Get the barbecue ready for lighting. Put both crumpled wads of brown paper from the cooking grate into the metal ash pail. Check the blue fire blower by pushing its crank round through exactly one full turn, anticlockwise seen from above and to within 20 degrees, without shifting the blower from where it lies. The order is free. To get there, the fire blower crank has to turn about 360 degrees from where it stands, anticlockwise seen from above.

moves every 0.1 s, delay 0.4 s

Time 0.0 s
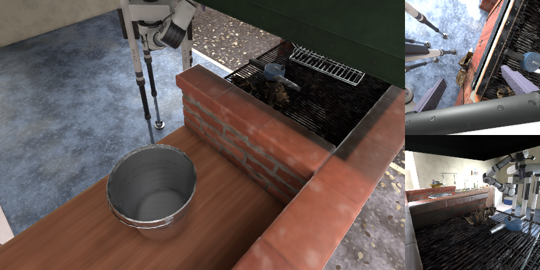C549 R516628561517598512597485480110e471623490

hold
R500501500
Re500498498
Re500496496
Re499493495
Re499493494
Re499492494
Re499492494
R500500500e499492495
Re500494496
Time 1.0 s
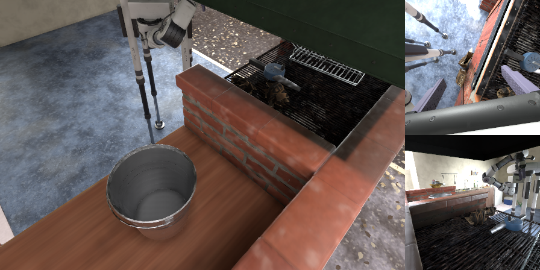C549 R516628562517598512597485480110e471621489

R500499500
hold
hold
hold
R500500500
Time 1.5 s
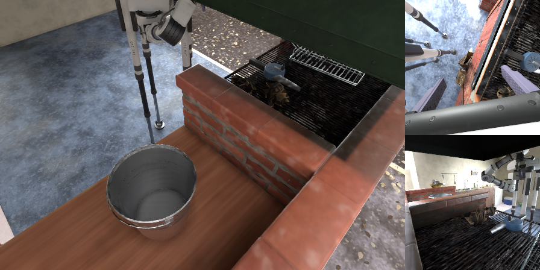C549 R516628562517598512597485480110e470617486

hold
R501501500500501500460
R504506498500504499460
R508512496500508498460
R513519494500512498500
R518523492500516497460
R521525490500518496460
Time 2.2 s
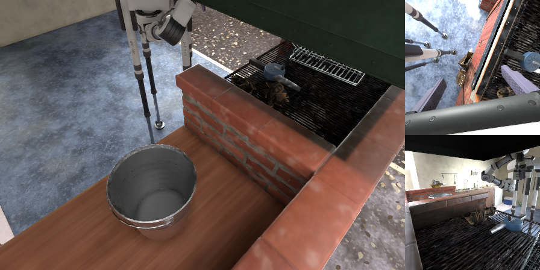C549 R516629561518598512597485479110e470617486

R521524489500519496460
R522522489501519497460
R523520488502519497460
R525519487503518496470
R525518486503518496500e501504498
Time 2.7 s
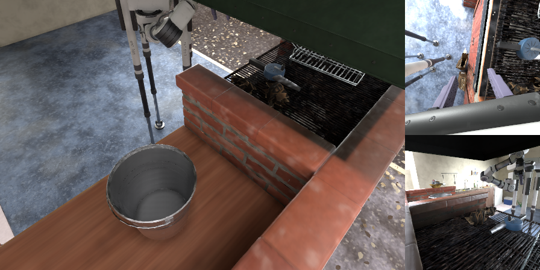C549 R525640558525597507587481455051e467618484

R525516485503519497500e504504499
R526515485503519497500e503502500
R527513485504518497500
R527512484504518497500
R528511483504518497500
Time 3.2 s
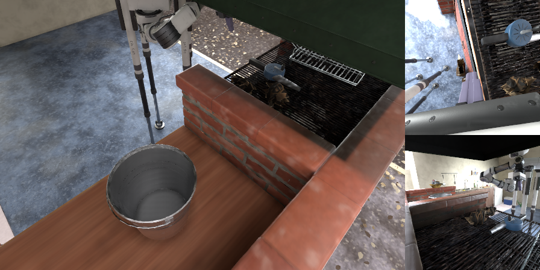C549 R537650551531595501566479428000e466619483

R529510483504518497500
R529508482505518497500
R529507481505518497500
R529506481505518497500
R530505481505518497500
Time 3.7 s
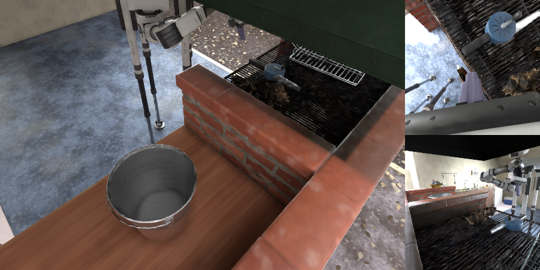C549 R552657543535594497537483409000e468620483

R531504480505518497500
R531503480505518497500e514507504
R530503481505517497500
R527502482505515497500
R520501486503512497500
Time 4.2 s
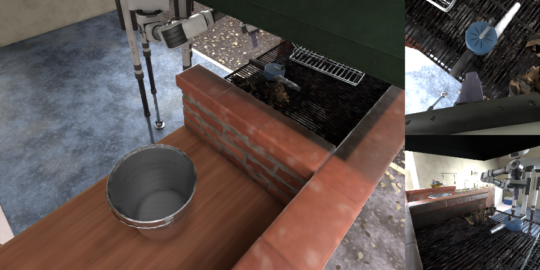C549 R567660533537593493505491401000e473621485

R513500491502508498500
R506500496
R502500499
hold
hold
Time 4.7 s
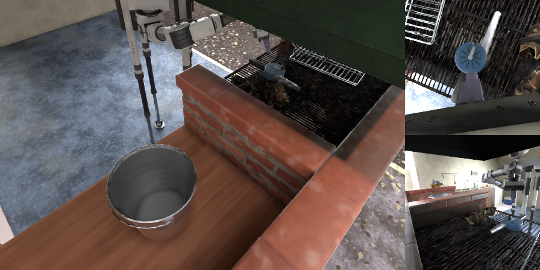C549 R581662525539592490478499402000e480624488

R508503492
R516506482
R525510473
R529512470
R527516473
R521520480
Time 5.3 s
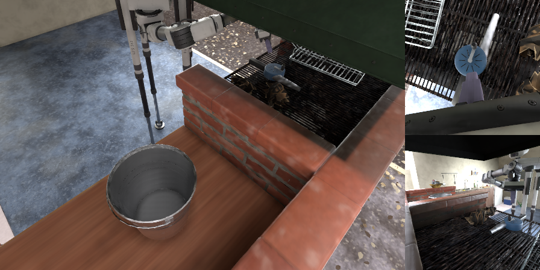C549 R583662523539591490477500403000e481624489

R513525489
R508527496
R507522500
R508514503
R510506505
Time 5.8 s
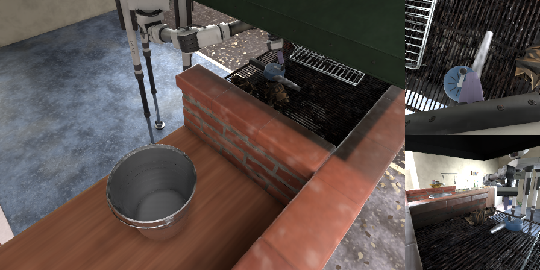C549 R596669510539592491477500403000e488630491

R511501507
R513499510
R515500514
R514500521
R511500526
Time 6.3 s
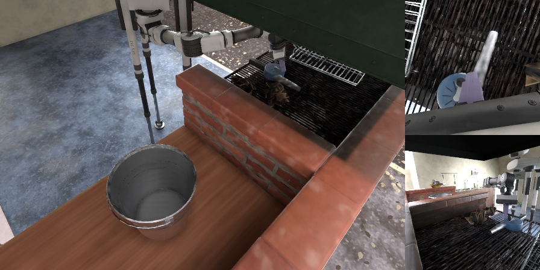C549 R600679510539592491477500403000e491635492

R505499528
R499499528
R491500527
R485501525
R480501521
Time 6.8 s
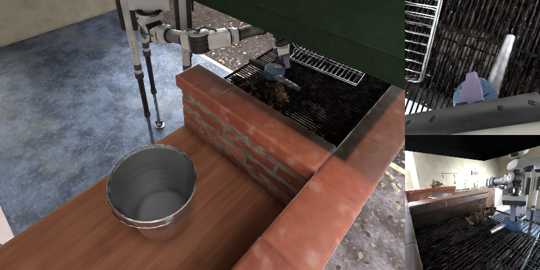C549 R607679519539592491477500403000e499635499

R477500516
R474500511
R472500505
R471500499
R472500493
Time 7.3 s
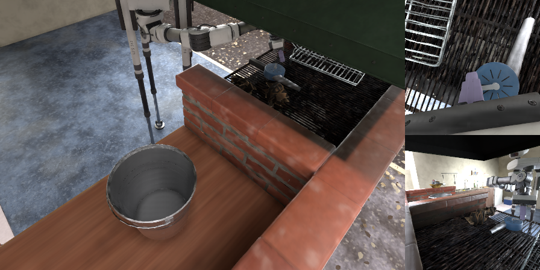C549 R602679532539591490477500403000e498633499

R475500487
R478500481
R483500476
R489501473
R496501472
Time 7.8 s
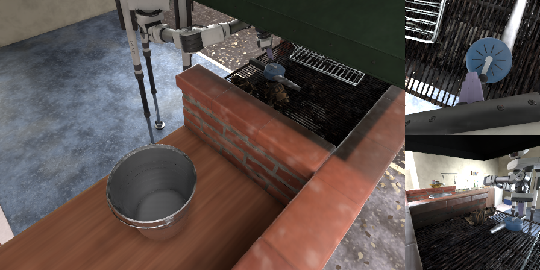C549 R587679534540591490477500403000e489630492

R502500471500501500500
R509500473
R515500475
R521500481
R524500485
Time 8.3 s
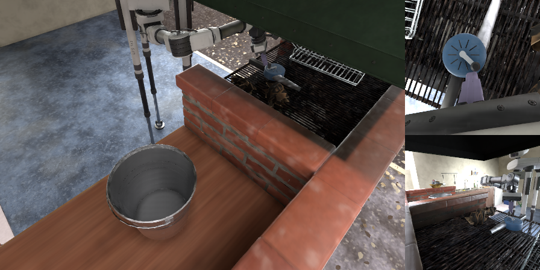C549 R580679521539591490477500403000e478631484

R525500490
R523500494
R520500499
R517500502
R514500503
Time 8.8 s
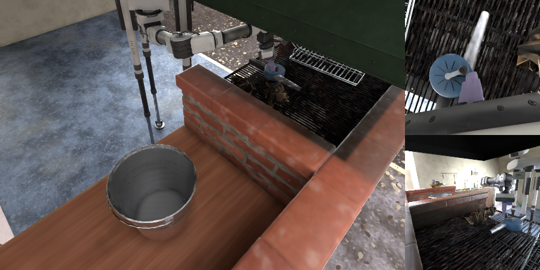C549 R588679510539591490476500403000e481633486

R511500503
R509499503
R506498503
R501492501
R496485499
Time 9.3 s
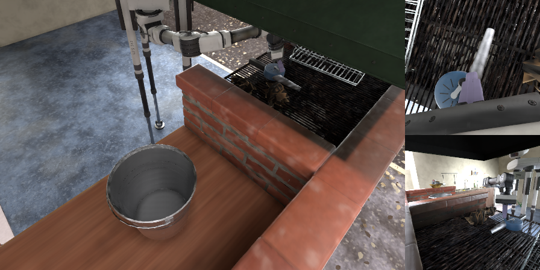C549 R598679509539591490476500403000e490634491

R496477498
R498474499
R500476500
R500483500
R500492500
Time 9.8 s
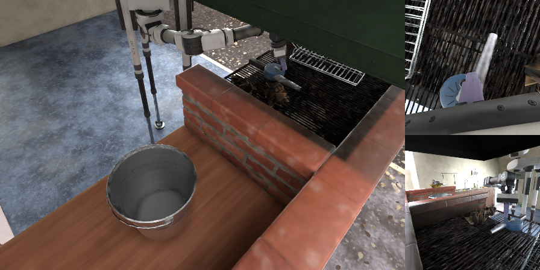C549 R600676510539591490476500403000e491633493

hold
R500500500
hold
R499499499500500500540
R497495493500502500540
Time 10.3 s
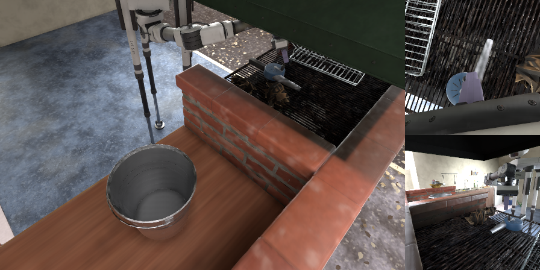C549 R600666510540591490476500403000e491628494

R493490485500506500540
R488490475499511499540e489496493
R484493467499514499540
R482497461499516499540
R481498459499516498540
R480499459498517498540
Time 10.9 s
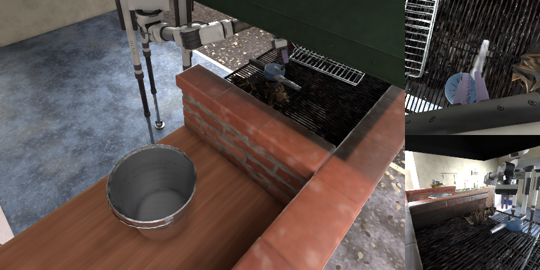C549 R599664507539591489472500404017e490627494

R480499460498517498535
R482499463498515497500
R485498467499513497500
R489497475499510498500
R492497485499507499500
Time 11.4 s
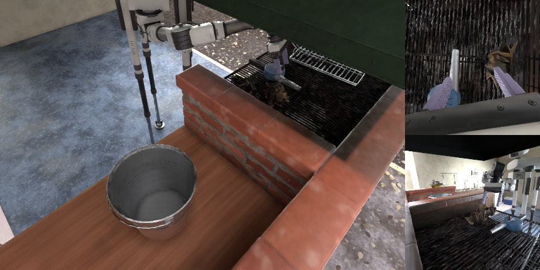C549 R590662487537590476447499415089e481625488

R496498493
hold
hold
hold
R502512499500503500500
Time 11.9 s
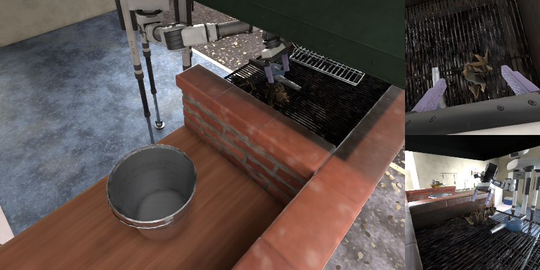C549 R583661472534588466430500429110e474624485

R503525497500506500500
R505536495500507500500
R505539494500506500500
R505538494
R505535494500501500460
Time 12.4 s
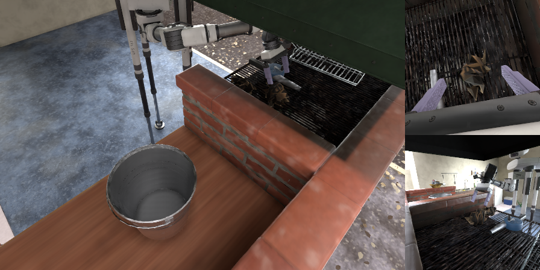C549 R583663471533588465427500431110e475624485

R504528494500500500460
R503522495500500500460
R502511498500500500460
R501504500500500500463
hold
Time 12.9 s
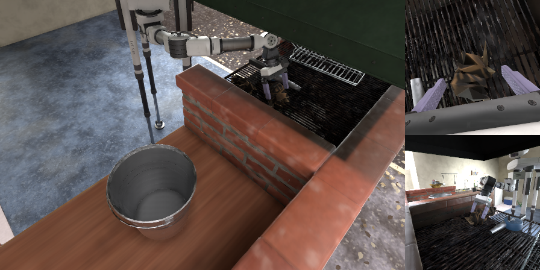C549 R585682468530588463423500436110e478632484

R500504500501500500490
R500504500501500500490
R500504499501500500490
R500504499501500499490
R500504499501500499490
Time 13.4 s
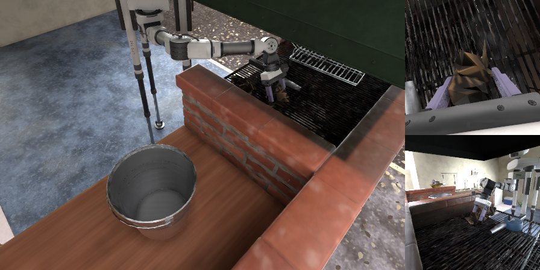C549 R586686468530588462423499437073e479635484

R500504499501500500490
R500504499501500500490
R500504499501500500490
R500504499501500500490
R500504499500500500490
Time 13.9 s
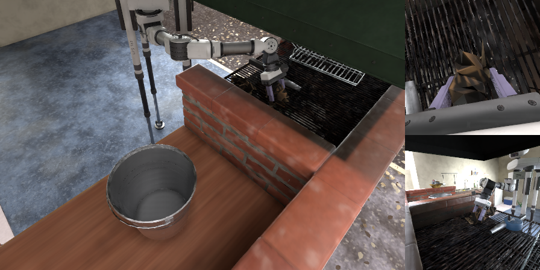C549 R586686468530588463423500437065e479635484

R500504499500500500490
R500504499501500500490
R500505499501500499490
R500505499501500499490
R500505499501500500490
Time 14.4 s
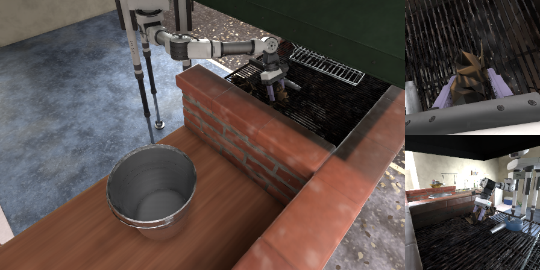C549 R586686468530588462423499437058e479635484

hold
hold
R501493498501500499500
R501479495502501498500
R500463489503505496491
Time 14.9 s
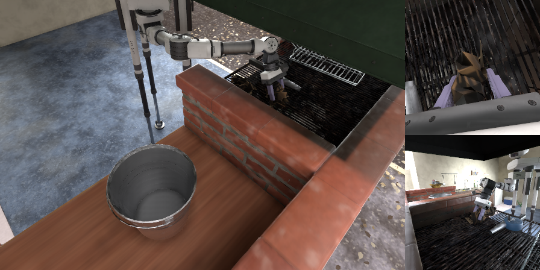C549 R586685468530588462422499437055e479635484

R498451482503509494500
R497451475504512491500
R496457469504513488500
R493464465502514486500
R491468464501513485500
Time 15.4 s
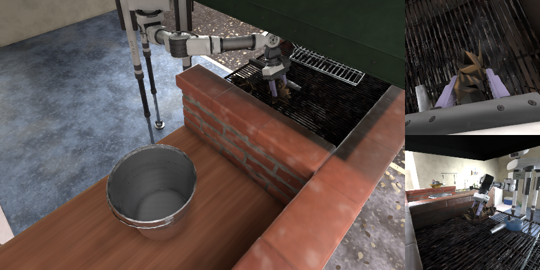C549 R586675464531588463419504441053e478632484

R488472463500512484500
R485474462499511483500
R480476458499510484500
R474478456499509485500
R469483455499509487500
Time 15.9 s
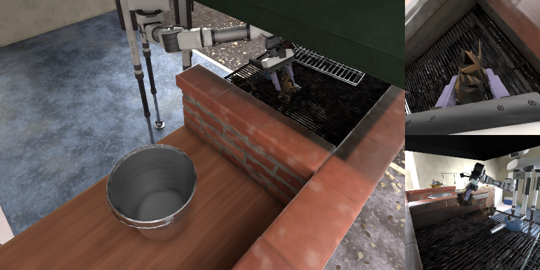C549 R583654448542581459411526462052e473626483

R465486455500508489500
R462490456501506493500
R459494458502505496500
R457497460502505498500
R456498460502504500500
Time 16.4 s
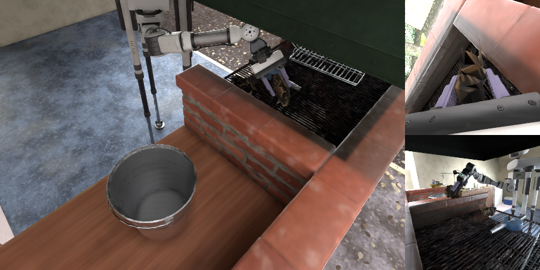C549 R570643425554568450416549477052e457626477

R455499461503504503500
R454501462503504505500
R454502464503503506500
R452502464503503507500
R451503465502503508500
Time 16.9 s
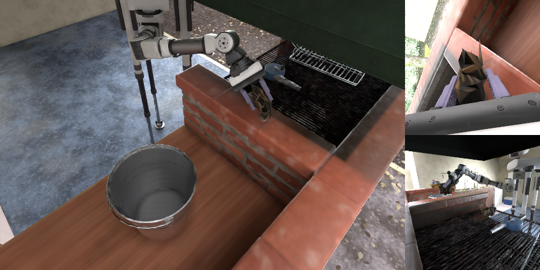C549 R549640403553567448417554486052e443628474

R450503466501503509500
R448503468500502512500
R447503470499502514500
R446504473497501516500
R444505475495500516500
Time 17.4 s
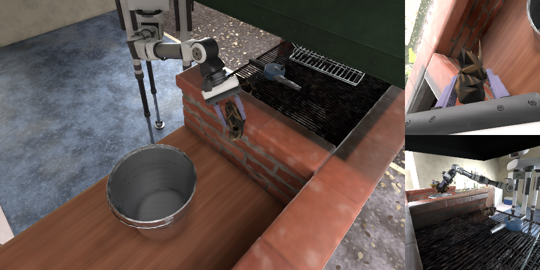C549 R524642384541575449410544493052e440628474

R444508476493499514500
R446512475492499511500
R452516475492499508500
R459518475493499505500
R471517480495498503500
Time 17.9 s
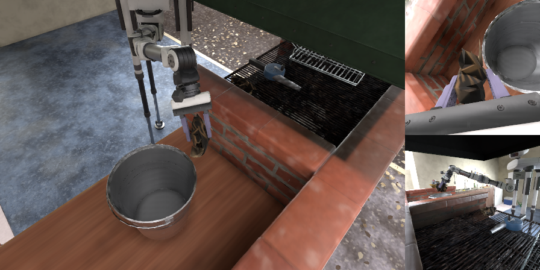C549 R496644369520580444402519492052e441625475

R482513486496499502500
R492506493
R498502498
hold
hold
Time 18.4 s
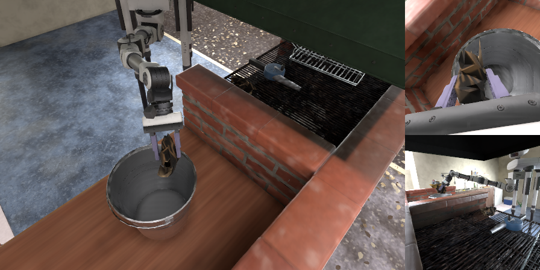C549 R475652356513575435401507488052e430630473

R494506497
R487514494499500500500
R481526490499501501500
R480534487499501502500
R483541485500500503500
R487543485501499503500
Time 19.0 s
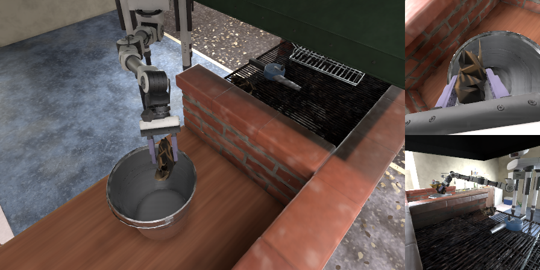C549 R473654355513574434401507488052e429632473

R492543487501499503500
R495541489501499503500
R497535492
R499528495500499501500
R499521498
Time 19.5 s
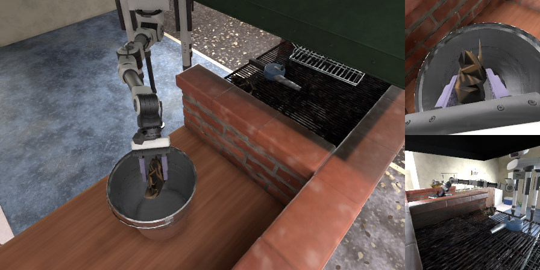C549 R464672348510574434401503488052e428641471

R501516499500500501540
R500508499500500500540
R501503500500500500540
R499500500500500500540
R500500500501500500527
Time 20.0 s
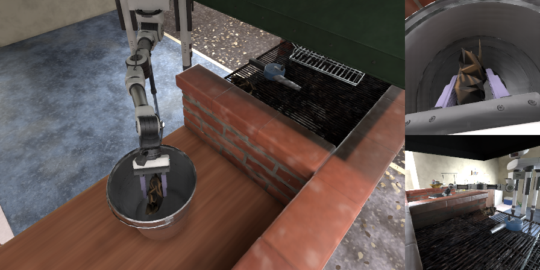C549 R463689345509575435401500487052e434649470

hold
R501500501500500500500
hold
R499499500
hold
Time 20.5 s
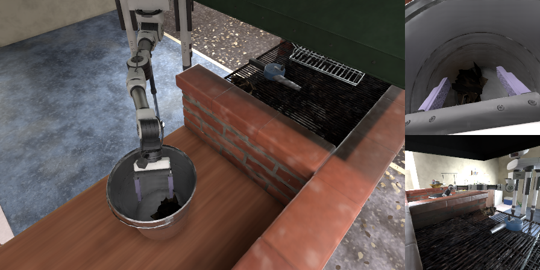C549 R463691344509575435401500487092e436650470

R500500500
hold
hold
R500489502500500500510
R499476505501500500500
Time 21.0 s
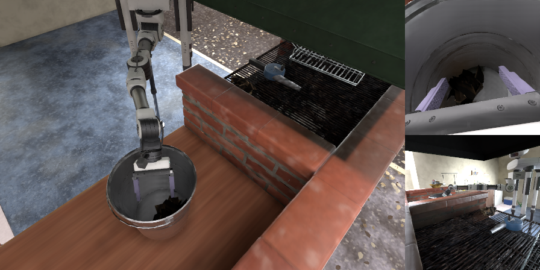C549 R463691344508575435401500487100e436650470

R498463514503499501500
R498457524505498501500
R496457534506497501500
R496462542506497502500e456478510
R498467547506497502500
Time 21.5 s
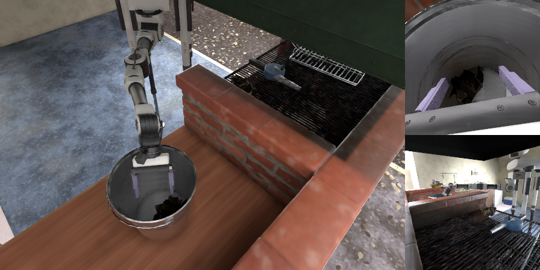C549 R463685346508576436401500487100e434648470

R500471550506496502500
R500475552506496502500
R501479554506496502500
R503483555505496502500
R504485556504495502500
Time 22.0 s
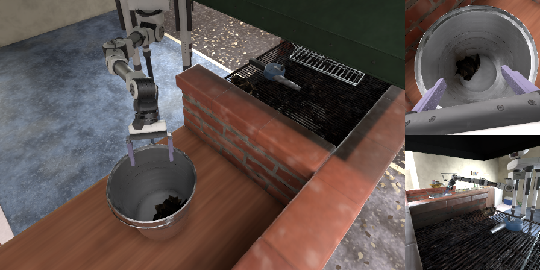C549 R461665366509582443402498482110e414636474

R503488557503495502500
R503490557503495501500
R503491557503495500500
R503493557503495499500
R502494558502495499500e475499520
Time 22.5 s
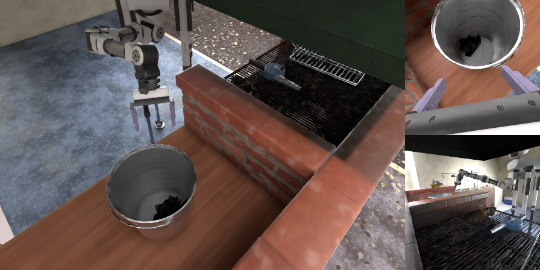C549 R462654394510586450404496474110e396627483

R502495558502495499500
R503496558502494498500
R505496557502494497500
R508496557501494497500
R512496557501494498500
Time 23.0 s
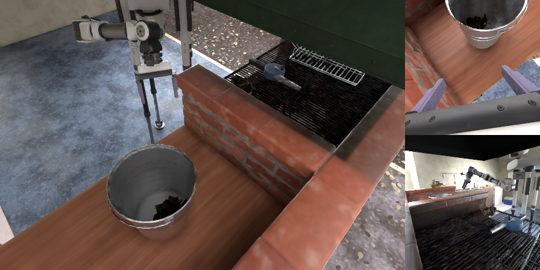C549 R462650424514587453406496466110e381623494

R517495556501493499500
R522495554501493499500
R528495551501493500500
R532496548501493500500e517488488
R537496546500493501500e527495474
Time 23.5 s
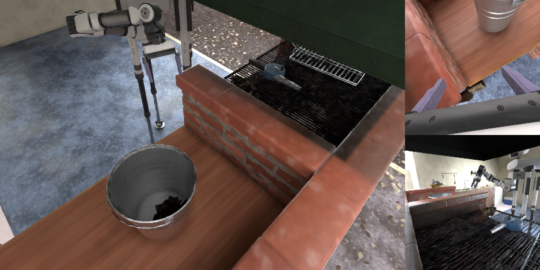C549 R466648454521587456410500456110e371622504

R539498543500494501500e535494470
R542499540500494501500e544495466
R544500538500493501500e548491469
R546504535500493500500e555495469
R548507531499494500500e561500469
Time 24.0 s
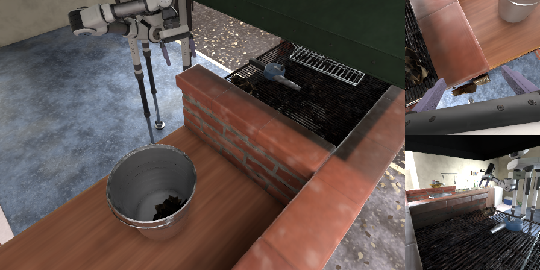C549 R481646479526588459416499446110e377617500

R550511527499494500500e564503473
R551514522500494500500e561500481
R552517515501495499500e560509483
R552519508502495500500e556513486
R549521500504496501500e547513491
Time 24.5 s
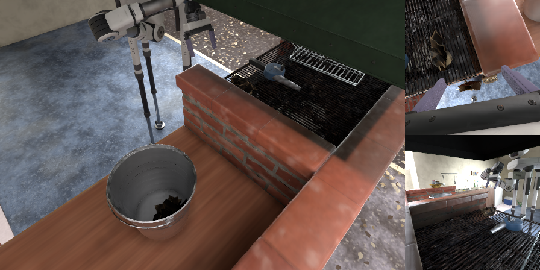C549 R504648498529587461422497437110e405614484

R544519494504497502500e537511494
R532514492504498501500e524510496
R521510492503498501500
R510505494
hold
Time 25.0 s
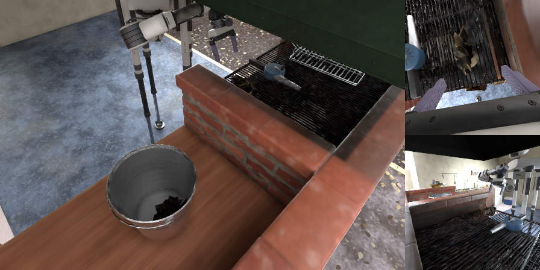C549 R530657503530589467428498431110e435618477

hold
hold
hold
hold
R499500499
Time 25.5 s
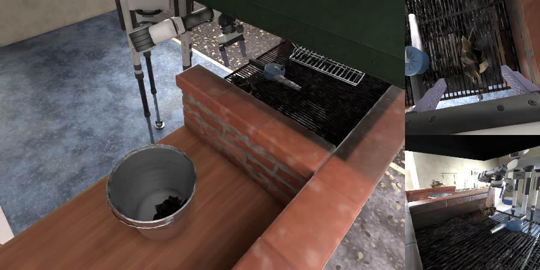C549 R538661501529591470430500429110e443621476

hold
hold
hold
R505508494500501500500
R511516487
R517525480500502500500
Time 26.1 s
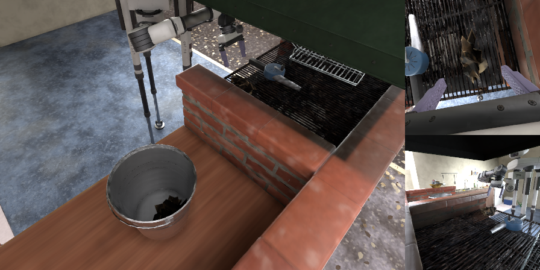C549 R538661501530591470429500429110e443621476

R519531476500503499500
R517533479
R512531485499501500500
R508530490499501500500
R506530493500501499460
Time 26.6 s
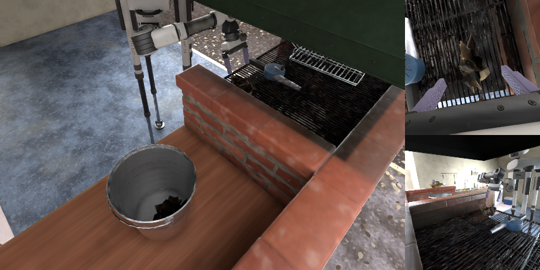C549 R543668495529591470428500431110e445624476

R505525495500500499460
R503519496500500500460
R502510498500500500460
R500503500500500500460
R500500500500500500471
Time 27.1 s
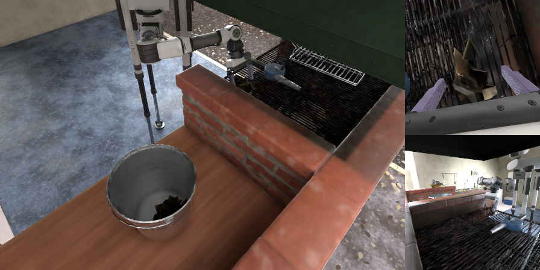C549 R549685488529591469426500433110e448632474

R500500500500500500490
R500500500500500500490
R500500500500500500490
R500500500500500500490
R500500500500500500490
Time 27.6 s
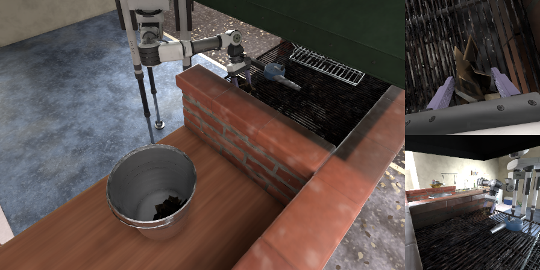C549 R549688488529590469426500432070e449634473

R500500500500500500490
R500500500500500500490
R500500500500500500490
R500500500500500500490
R500500500500500500490
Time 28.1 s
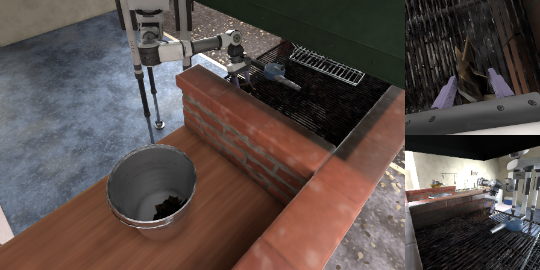C549 R549688488529590469426500432060e449634473

R500500500500500500490
hold
hold
hold
hold
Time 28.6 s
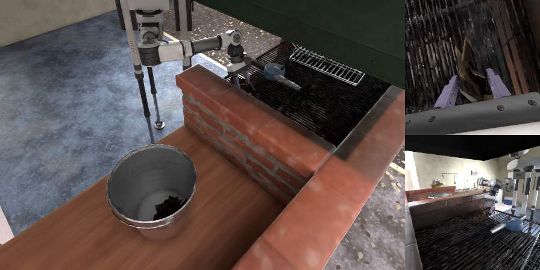C549 R549688488529590469426500432054e449634473

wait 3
R498488502
R495476504
R486464509500501498500
R476460515500502497500
R468459518500502497500e473483503
R463463519500502498500e470486503
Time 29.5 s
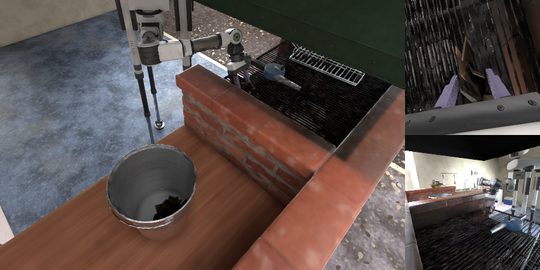C549 R549685488529590469426500432053e449634473

R459466519500503498500
R456468517500503498500
R454468513500503498500
R453469508500504498500
R452470501500504499500e458499509
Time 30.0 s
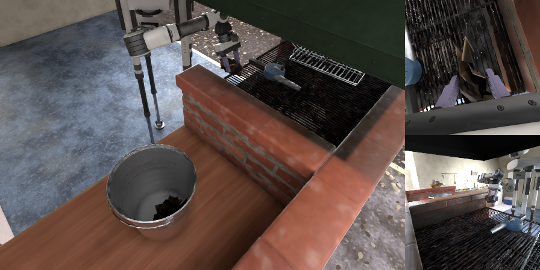C549 R534665496532589467424504435053e437625475

R450472494500504501500e457504509
R450476486500505501500e456509510
R450480479500505501500e453510514
R451486472500505502500e447505523
R452491467499505502500e446506527
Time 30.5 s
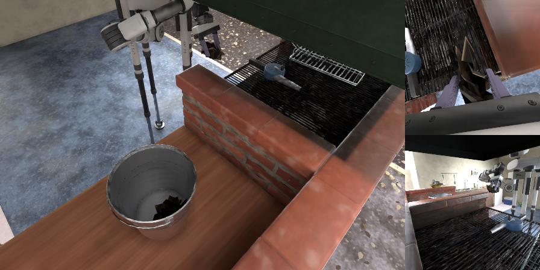C549 R510649500534587465421506440053e416620478

R455496463499505502500e449503532
R458500459499505502500e457508528
R461504456499505502500e466514522
R465506454499505502500e470508523
R469507452499505502500e477504520
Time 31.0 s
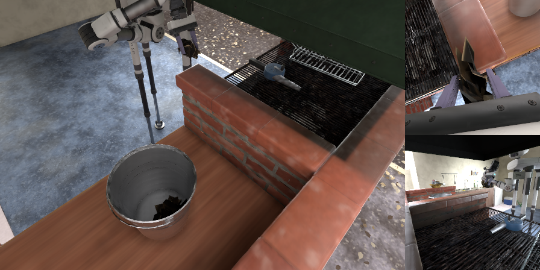C549 R484641487529588461416504446053e391624487

R472507450498505502500
R479507447499505502500
R484507444499505502500
R491505443499505502500
R495503443499505502500
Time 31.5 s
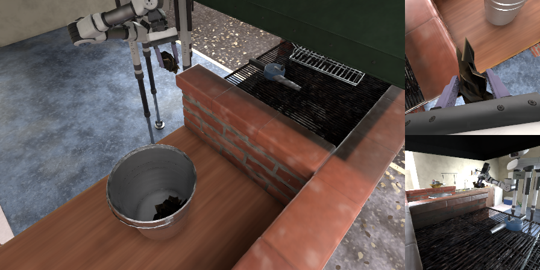C549 R466643463522588458411501454053e373628499

R499501443499504502500e521498481
R502501442498504502500e524500479
R505500442497505501500
R506498442497505501500
R505497442497504500500
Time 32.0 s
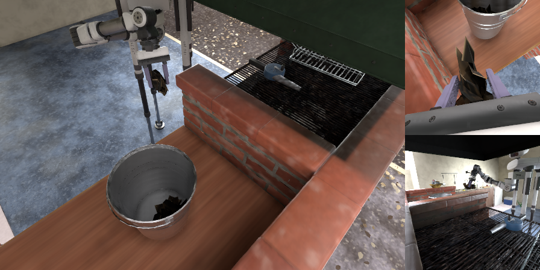C549 R460646433516588456408497462053e376630496

R505497441496504500500
R504498441495504499500
R504499442494504499500
R502503442494504498500
R502507443494504498500
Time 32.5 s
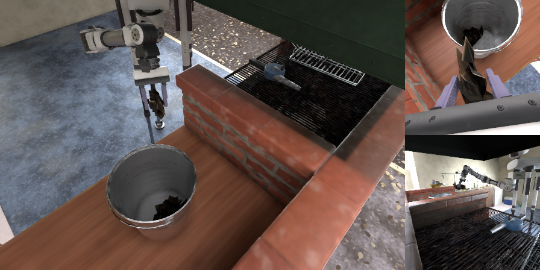C549 R461646403511587452405495469053e390629486

R502513447494504498500
R503517454494504498500
R503516466495503498500
R502512479
R503506490498501499500
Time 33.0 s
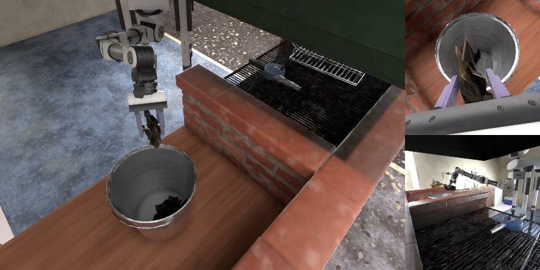C549 R462648373509583445403495476053e408630477

hold
hold
hold
hold
hold
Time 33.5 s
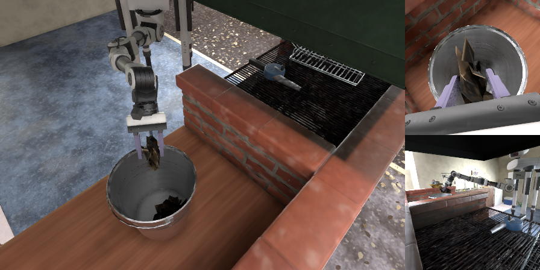C549 R462655360509579440402496481053e420634473

R498506490498501499500
R497515480496502498500
R498531475496503498500
R500544475497503498500
R501551478499503498500
R502552482
R502546488500502499500
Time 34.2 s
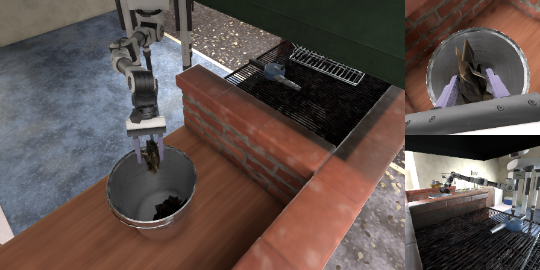C549 R462657356509577437402497482053e422635473

R501538492
R500528496
R501520498500500500540
R500511499500500500540
R500504500500500500540
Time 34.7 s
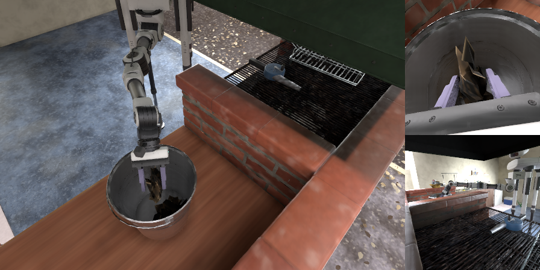C549 R463682346508576436401500486053e433647470

R500500501500500500540
R500500500500500500540
R499500500500500500537
R500500500
hold
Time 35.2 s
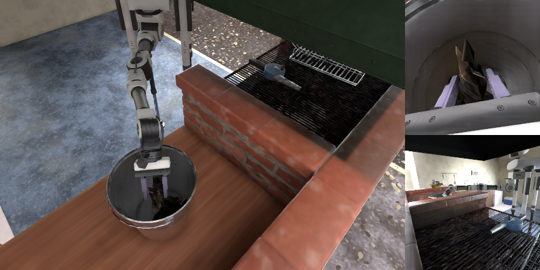C549 R463691345508576436401500487053e436651470

hold
hold
hold
hold
R500490501500500500510
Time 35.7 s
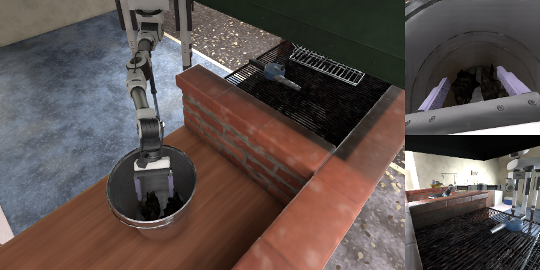C549 R463691345508576436401500487094e435652470

R500478503501500500500
R499465508
R499458513502500500500
R497454517503500500500
R498453519503500500500
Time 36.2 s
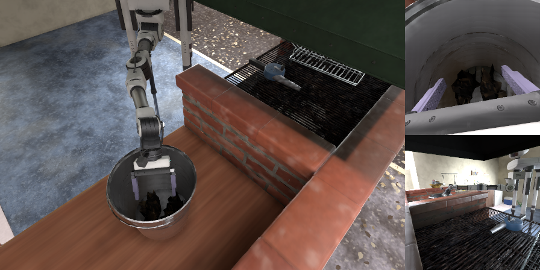C549 R463689345508576436401500487110e435651470

R498453521503500500500
R498454521503500500500
R498458521
R498463520502500501500
R498473515
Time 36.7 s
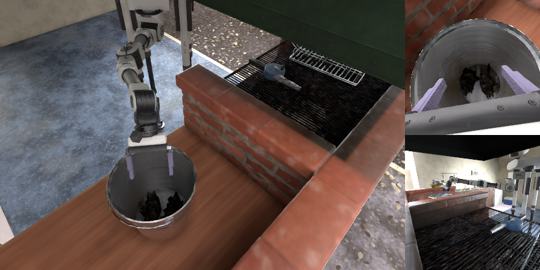C549 R462666353508578439401500487110e427640471

R499483510
R499492504501500500500
hold
R501500500
hold
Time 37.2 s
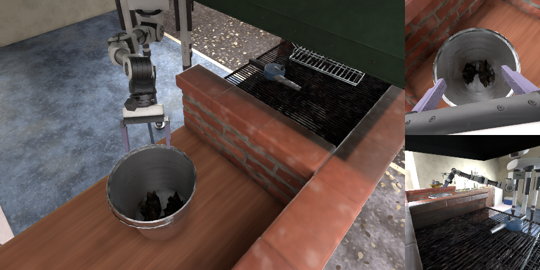C549 R461647362507580441401500487110e421629474

hold
hold
hold
hold
hold
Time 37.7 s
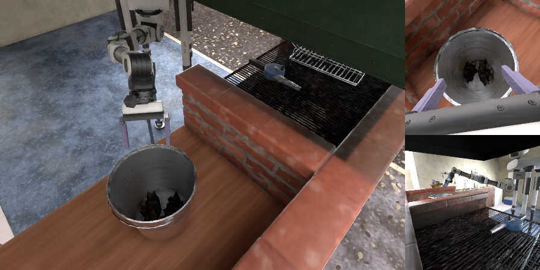C549 R460646363507581442401500487110e421628475

hold
hold
hold
hold
hold
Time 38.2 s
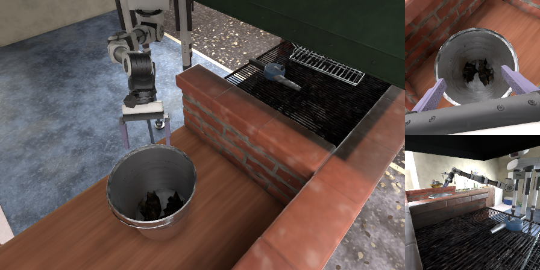C549 R460646363507581442401500487110e421628475

hold
hold
hold
hold
hold
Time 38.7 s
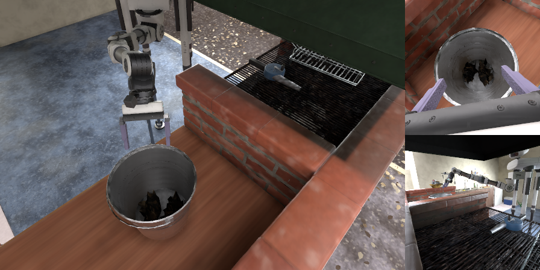C549 R460646363507581442401500487110e421628475

done
